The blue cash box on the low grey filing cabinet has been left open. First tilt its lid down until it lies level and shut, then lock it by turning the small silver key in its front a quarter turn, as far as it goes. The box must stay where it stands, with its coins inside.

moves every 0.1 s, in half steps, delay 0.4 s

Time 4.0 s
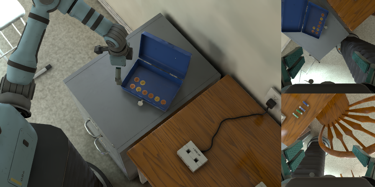C567 R510839254500600500488500401120e453800261 L472834417500600500488500401120e421751437

hold
L502500501
L508502510502502497500
L519506523504506489500
L530512539508510482500
L542516555513514475500
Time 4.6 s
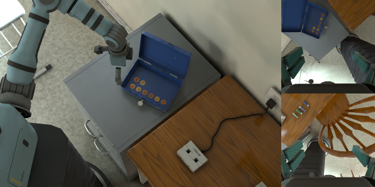C567 R510839254500600500488500401120e453800261 L472834417500600500488500401120e421751437

L553518568518516469500
L559520577522514467500
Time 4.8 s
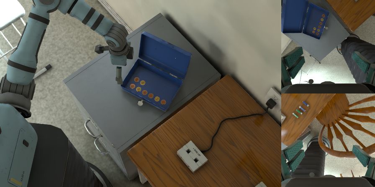C567 R510839254500600500488500401120e454800261 L473834418502600501486502401120e421751437

L564522584529514463500
L565522587535514460500
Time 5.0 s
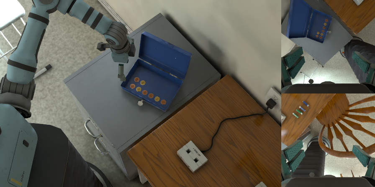C567 R510839254500600500488500401120e454800261 L477836423510599504482506402120e420755439

L562522588540512461500e477616512
L557522585545508464500e478618498
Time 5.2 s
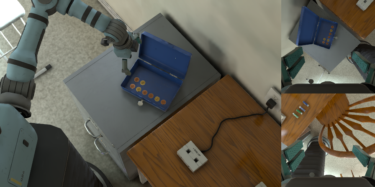C567 R510839254500600500488500401120e454800261 L483838431521597509477514404120e417762442

L548524580548506466500
L538526565550502471500
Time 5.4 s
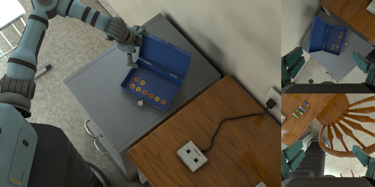C567 R510839254500600500488500401120e454800261 L490841441535592518474527407120e415770445

L530526551551500477500
L522526534550498483500
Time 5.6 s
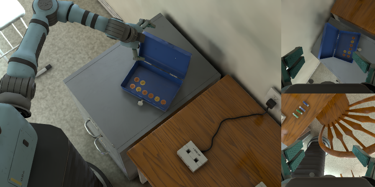C567 R510839254500600500488500401120e454800261 L497843451547583528475544414120e412782446

L516524516549496487500
L512520500546496493500
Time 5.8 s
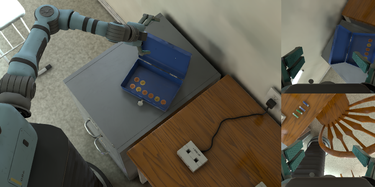C567 R510839254500600500488500401120e453800261 L501846459557572540478560423120e410795446

L508518486543496495500
L506514478537496496500
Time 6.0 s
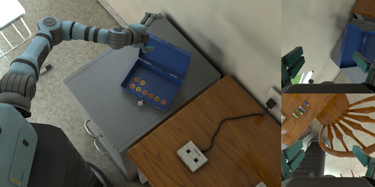C567 R510839254500600500488500401120e454800261 L505849464561560552483574435120e409808442

L505510475531496499500
L505508475523498500500
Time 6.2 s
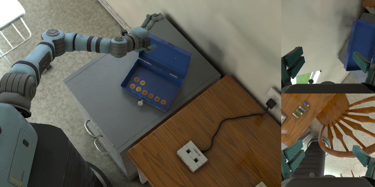C567 R510839254500600500488500401120e454800261 L506852466563548561485584449120e410819436

L505504480518498501500
L503502488511500502500
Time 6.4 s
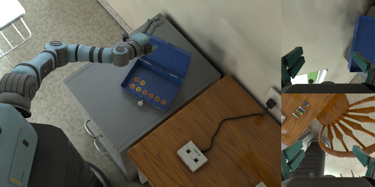C567 R510839254500600500488500401120e454800261 L507853464562538568487591461120e411828429

L501500494
L501500498501500498500
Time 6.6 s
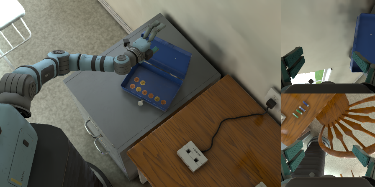C567 R510839254500600500488500401120e454800261 L508854462561531573487595471120e412834423

L500500500
hold
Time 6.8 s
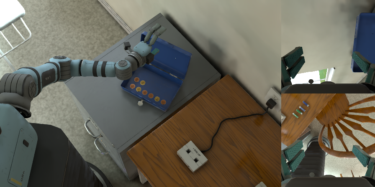C567 R510839254500600500488500401120e454800261 L508855460561527575486596476120e413837419

hold
R498506499 L498504499
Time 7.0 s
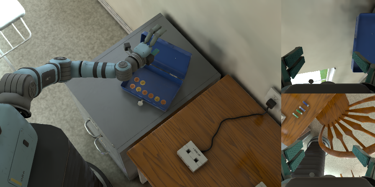C567 R510839254500600500488500401120e454800261 L508855459561527575486596477120e413838418

R498516499e500518500 L500516500e500518500
R500530500e500532500 L500532500e502534501
R500546500e500544500 L500546500e500546500
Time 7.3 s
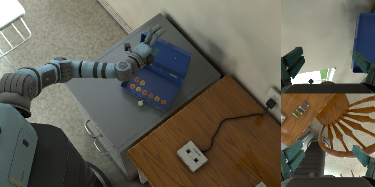C567 R510839254500600500488500401120e454800261 L508855459561526575487596477120e413838418

R502550501e500546500 L500550500e499546497
R500546500e500544500 L500546500e501544498
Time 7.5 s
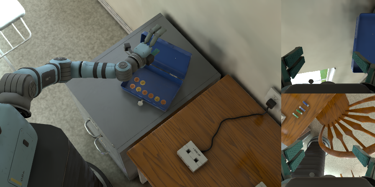C567 R510839254500600500488500401120e453800261 L508855459561526575487596477120e413838418

R498542499e500544500 L500542500e500542500
R498540499e500542500 L500538500e500540500
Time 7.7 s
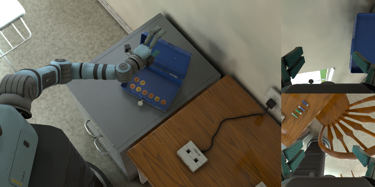C567 R510843254500600500488500401120e453804261 L508859459561526575487596477120e413842418

R500538500e500540500 L498536499e500540500
R500540500e500540500 L498538499e499540502
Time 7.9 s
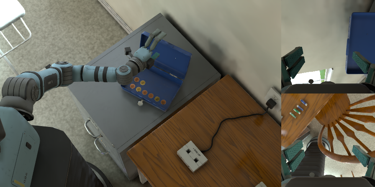C567 R510849254500600500488500401120e453809261 L508865459561526575487596477120e413847417

R500538500e500540500 L500540500e500540500
R500536500e500540500 L500538500e502540501
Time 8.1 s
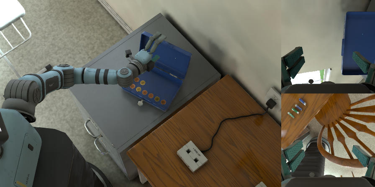C567 R510854254500600500488500401120e453814261 L508870459561526575487596477120e413852417

R500536500e500540500 L500536500e501540503
R498530499e503536499 L500530500e501538505
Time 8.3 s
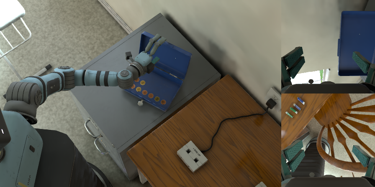C567 R510858254500600500488500401120e453819261 L508874459561526575487596477120e413856417

R498518499e502522501 L500516500e500524504
hold
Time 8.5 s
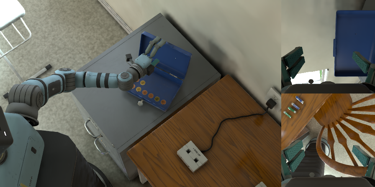C567 R510862254500600500488500401120e453823261 L508879459561526575487596477120e413861417

hold
hold
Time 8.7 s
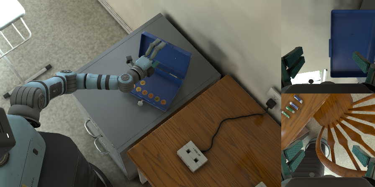C567 R510867254500600500488500401120e453827261 L508883459561526575487596477120e413865417

hold
hold
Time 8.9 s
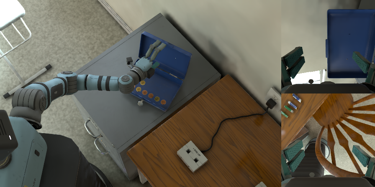C567 R510869254500600500488500401120e453831261 L508885459561526575486596477120e413868418

L509506524500500500460
L517510545500500500460
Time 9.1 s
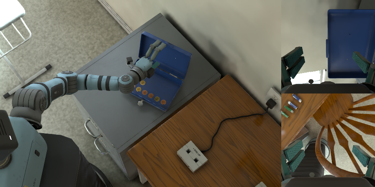C567 R510869254500600500488500401120e454830261 L508885459561526575487596477120e413868418

L521512547500500500460
L519510539500500500460
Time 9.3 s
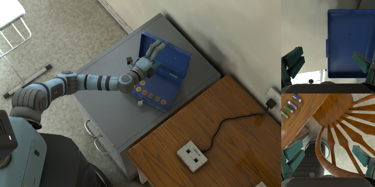C567 R510869254500600500488500401120e453830261 L508885459561526575487596477120e413868418

L516508528500500500460
L510506518500500500460
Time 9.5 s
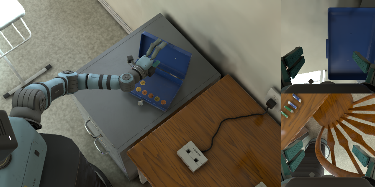C567 R510869254500600500488500401120e453830261 L510886463561526575487597477118e414868418

L503502506500500500477
R500500500 L499500502
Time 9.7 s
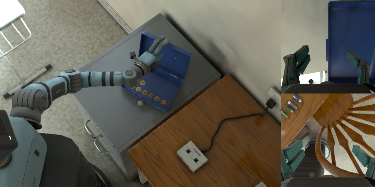C567 R510869254500600500488500401120e453830261 L512887468561526575487597478087e417866419

L499500502500500500476
hold
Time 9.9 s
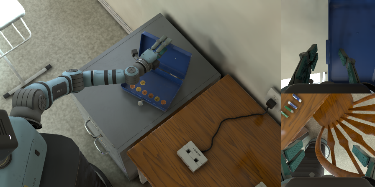C567 R510869254500600500488500401120e453830261 L514888471561526575487597477054e420865419

hold
hold
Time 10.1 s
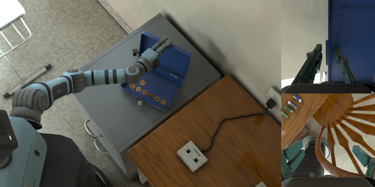C567 R510869254500600500488500401120e453830261 L514888471561526575487597477034e420865418

hold
hold
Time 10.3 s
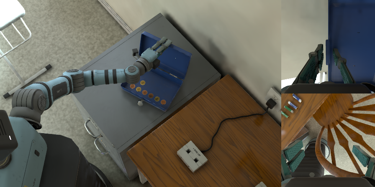C567 R510869254500600500488500401120e454830261 L514888471561526575487597477018e420865418

L492496486510500494500
L483494469521500489500
L475494460527500486500
L472496453531498483500
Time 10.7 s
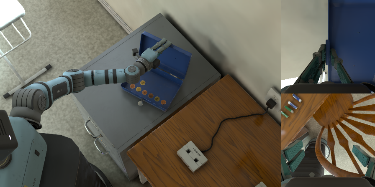C567 R510869254500600500488500401120e454830261 L514888471561526575487596477012e420865418

L470500452532498482500
L472504453532500482500
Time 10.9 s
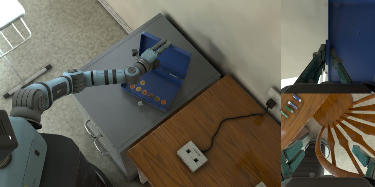C567 R510869254500600500488500401120e454830261 L513888470561522576489597481012e419866418

L472508453532500482500
L472512453529498482500
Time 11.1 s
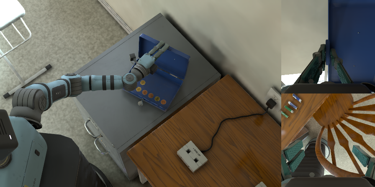C567 R510869254500600500488500401120e454830261 L511887466562510577495599491012e416870415

L472516453529498482500
L476516458526498483510
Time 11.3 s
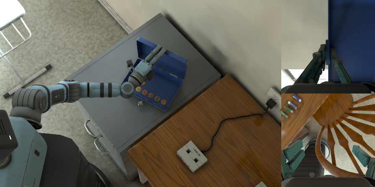C567 R510869254500600500488500401120e454830261 L508887461562496578502600504012e414873410

L486512473515500490500
hold
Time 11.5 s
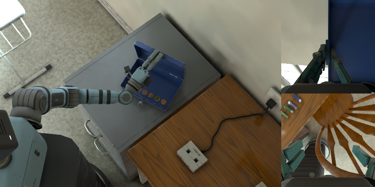C567 R510869254500600500488500401120e454830261 L505887455562481576510598517012e414876404

hold
L497500501497498501512
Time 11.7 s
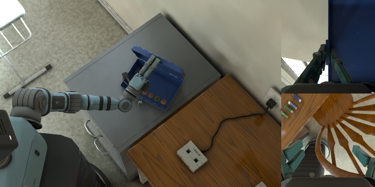C567 R510869254500600500488500401120e453830261 L501889450560467573517594528012e416878399

L494502494489498507500
L490504485476500514514
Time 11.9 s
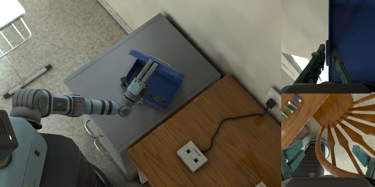C567 R510869254500600500488500401120e454830261 L500890447558459570521591535022e419878396

L488506481469502517500
L487508478471502518500
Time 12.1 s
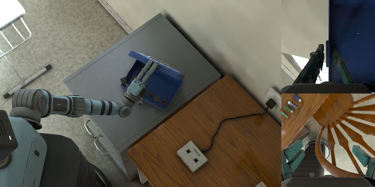C567 R510869254500600500488500401120e454830261 L500891447558460571521591535022e419878396

L490514482471502518500
L491520483472500516500
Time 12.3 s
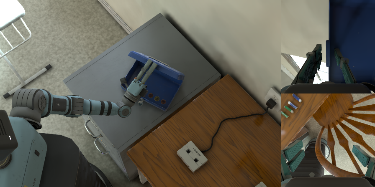C567 R510869254500600500488500401120e453830261 L499891446558464573518593532034e416879396

L491528481472500516500
L487534478472500516500
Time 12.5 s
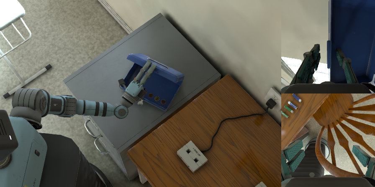C567 R510869254500600500488500401120e454830261 L498892444561477576512597520044e408880397

L486538480472502516500
L487538478471502518500
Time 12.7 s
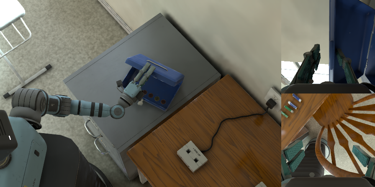C567 R510869254500600500488500401120e454830261 L497893442562491578505600508044e404880398

L485540477471500518500
L485540475471500518500
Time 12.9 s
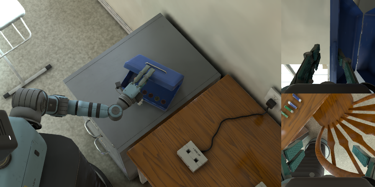C567 R510869254500600500488500401120e454830261 L495896439562504578498600497044e401881398

L485542475469500517500
L486540473472500516500
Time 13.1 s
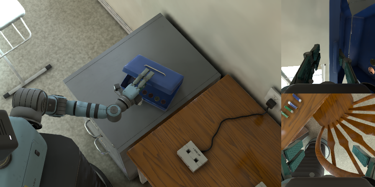C567 R510869254500600500488500401120e454830261 L494901437562516577492599486044e400881398

L485536475475502515500
L485534477478502513500
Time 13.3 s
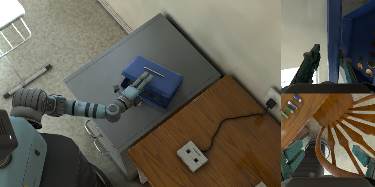C567 R510869254500600500488500401120e454830261 L493905435560528575485596476044e399881398

L486530480486500508500
L487526478492500505500
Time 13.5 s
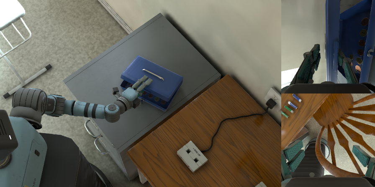C567 R510869254500600500488500401120e454830261 L491910432558540571479591465044e398881399

L488522481496500502500
L489520484
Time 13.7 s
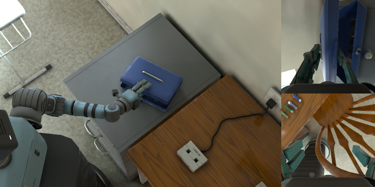C567 R510869254500600500488500401120e454830261 L489914429555550566474586457044e398881399

L492512486
L490506482501500498490
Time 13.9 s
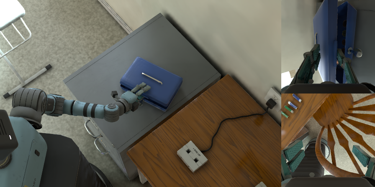C567 R510869254500600500488500401120e454830261 L488918427554555563471583452044e398881398

L475510467508496491500
L464514451513494482479
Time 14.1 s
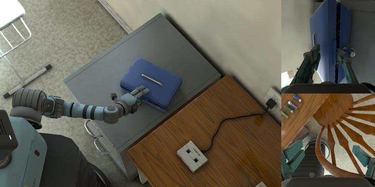C567 R510869254500600500488500401120e453830261 L487921425553557563470582451044e397881396

L464524451515494479500
L472532460518494478500
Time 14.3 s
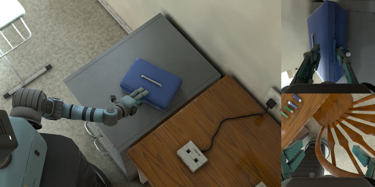C567 R510869254500600500488500401120e454830261 L486922424553557563470582451044e396882395

L483534474518494478500
L492530486515494479500
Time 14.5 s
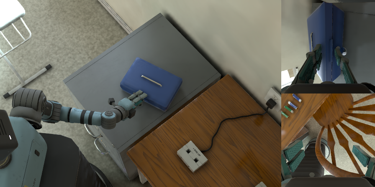C567 R510869254500600500488500401120e454830261 L484923420554554565474584453034e394883390

L499516495507498488500
hold
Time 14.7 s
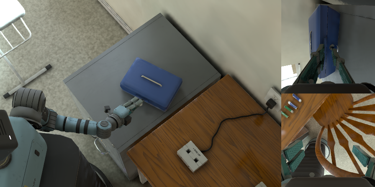C567 R510869254500600500488500401120e454830261 L480925415557545569482588457020e389884382

L498500499500500500500
hold
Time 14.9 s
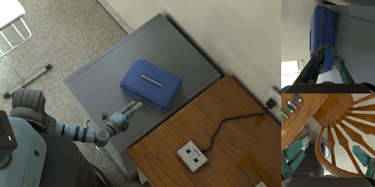C567 R510869253500600500488500401120e453830261 L477929412558535573491592463020e390884376

hold
L512504514499498502500
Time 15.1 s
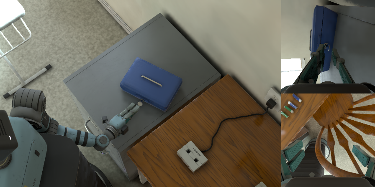C567 R510869254500600500488500401120e453830261 L477931411559529575496594466020e391885374

L525508529
L523510528498498499500
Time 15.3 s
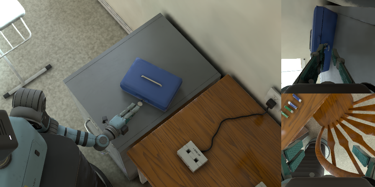C567 R510869254500600500488500401120e454830261 L477931411560529575496594466020e391885374

L517510522497498498493
L509504512486494492500
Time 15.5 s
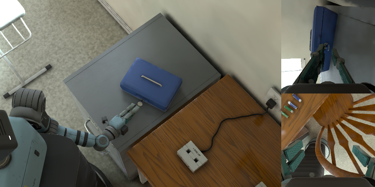C567 R510869254500600500488500401120e454830261 L477931411560529575496594466020e391885374

L502500504474488485500
L500498500467484478500
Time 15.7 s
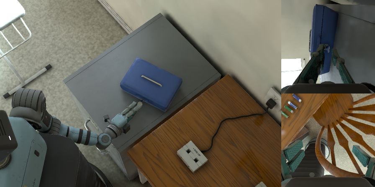C567 R510869254500600500488500401120e453830261 L480932414559529575496594466020e395885376

L500498500463480476500
L500498500462478473500
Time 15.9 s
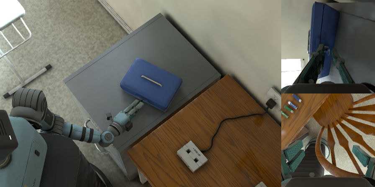C567 R510869254500600500488500401120e453830261 L482933417558529576497594466018e398885378

L501498498465476472500
L501498498465474472500
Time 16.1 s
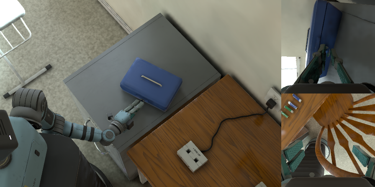C567 R510869254500600500488500401120e453830261 L482933417557533575504590457013e398885378

L502498501468472472500
L502498501472470469500
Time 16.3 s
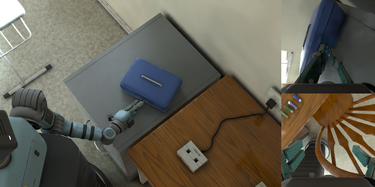C567 R510869254500600500488500401120e453830261 L482933417555539574516582445013e397885379

L502498501473470468500
L502500501475472467500
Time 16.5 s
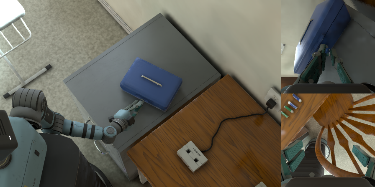C567 R510869254500600500488500401120e454830261 L482933417552544574530572437013e398885380

L502500501478472466500
L501500498480474467500
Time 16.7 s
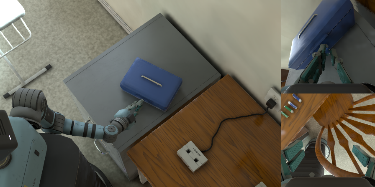C567 R510869254500600500488500401120e454830261 L482933417549548573543559432013e398885380

L501500498481474465500
L503500499481476465500
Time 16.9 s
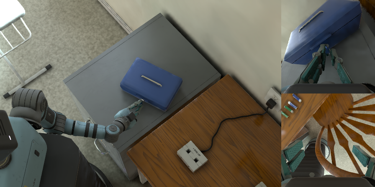C567 R510869254500600500488500401120e453830261 L483933417546550573558546433013e400884380

L501500498482480471500
L500500500485484477500
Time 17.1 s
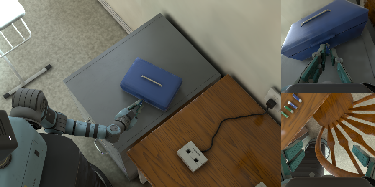C567 R510869254500600500488500401120e453830261 L483933417545550574570532436013e401884380

L500500500490490485493
L500500500496496491493
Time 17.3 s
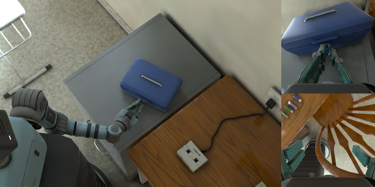C567 R510869254500600500488500401120e453830261 L483933417543550575580517442013e401884379

L500500500499498497493
L500498500500500500500
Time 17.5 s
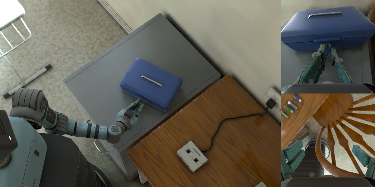C567 R510869254500600500488500401120e454830261 L483933417543550575585504448013e402884379

hold
hold
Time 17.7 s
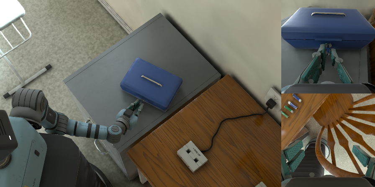C567 R510869254500600500488500401120e454830261 L483933417543550575588497452013e402884379

hold
hold
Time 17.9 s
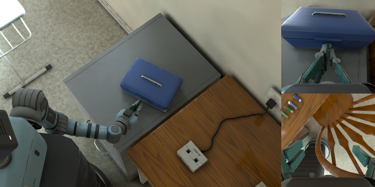C567 R510869254500600500488500401120e454830261 L483933417543550575588495452003e402884379

hold
hold
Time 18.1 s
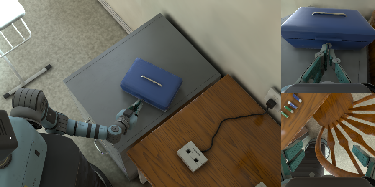C567 R510869254500600500488500401120e454830261 L483933417543550575588496452003e401884379

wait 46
L498496499498500499514
hold
L498498499501498498500
hold
L497494494500500500510
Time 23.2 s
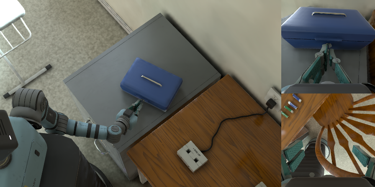C567 R510869254500600500488500401120e454830261 L483933417543550575588496452003e401884379

L489484479496500502500
L484472472491500504517
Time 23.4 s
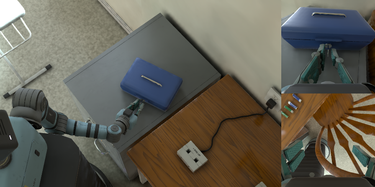C567 R510869254500600500488500401120e454830261 L483932417544550575588495452020e401884380

L483458474486500508500
L485444477482500510522
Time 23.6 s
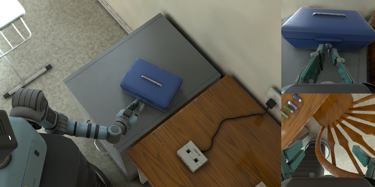C567 R510869254500600500488500401120e454830261 L483932417543550575588495452022e401884379

L488432477481500512500
L491432481484500511500
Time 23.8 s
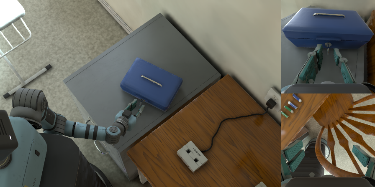C567 R510869254500600500488500401120e454830261 L481930414543552574588495452032e400885378

L494444487488498509500
L495462492491498507500
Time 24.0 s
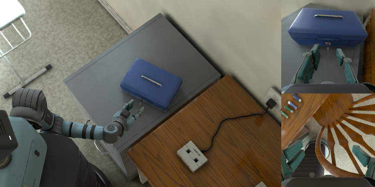C567 R510869254500600500488500401120e454830261 L479925411541558570588495452047e397885378

hold
hold
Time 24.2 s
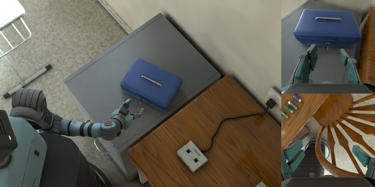C567 R510869254500600500488500401120e454830261 L478917408539565565588495452060e396885378

hold
hold
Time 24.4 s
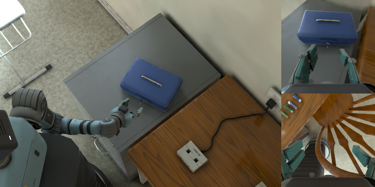C567 R510869254500600500488500401120e454830261 L477911407537569562588496453060e398885379

hold
hold
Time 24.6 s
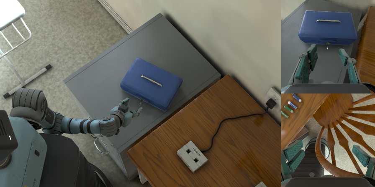C567 R510869254500600500488500401120e454830261 L477910407536570562588496453060e399885379

hold
hold
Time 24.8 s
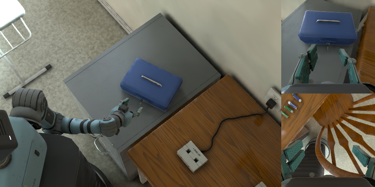C567 R510869254500600500488500401120e454830261 L477910407536570562588496453060e399885379

hold
hold
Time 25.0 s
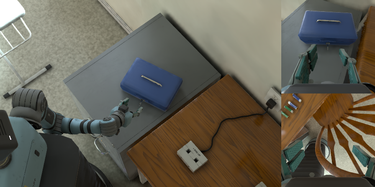C567 R510869254500600500488500401120e454830261 L477910407536569562588496453060e399885379

hold
hold
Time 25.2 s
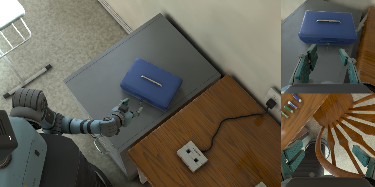C567 R510869254500600500488500401120e454830261 L477910407536569562588496453060e399885379

hold
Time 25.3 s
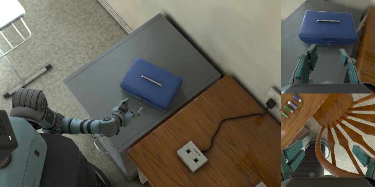C567 R510869254500600500488500401120e454830261 L477910407536569562588496453060e399885379

hold
hold
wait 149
done
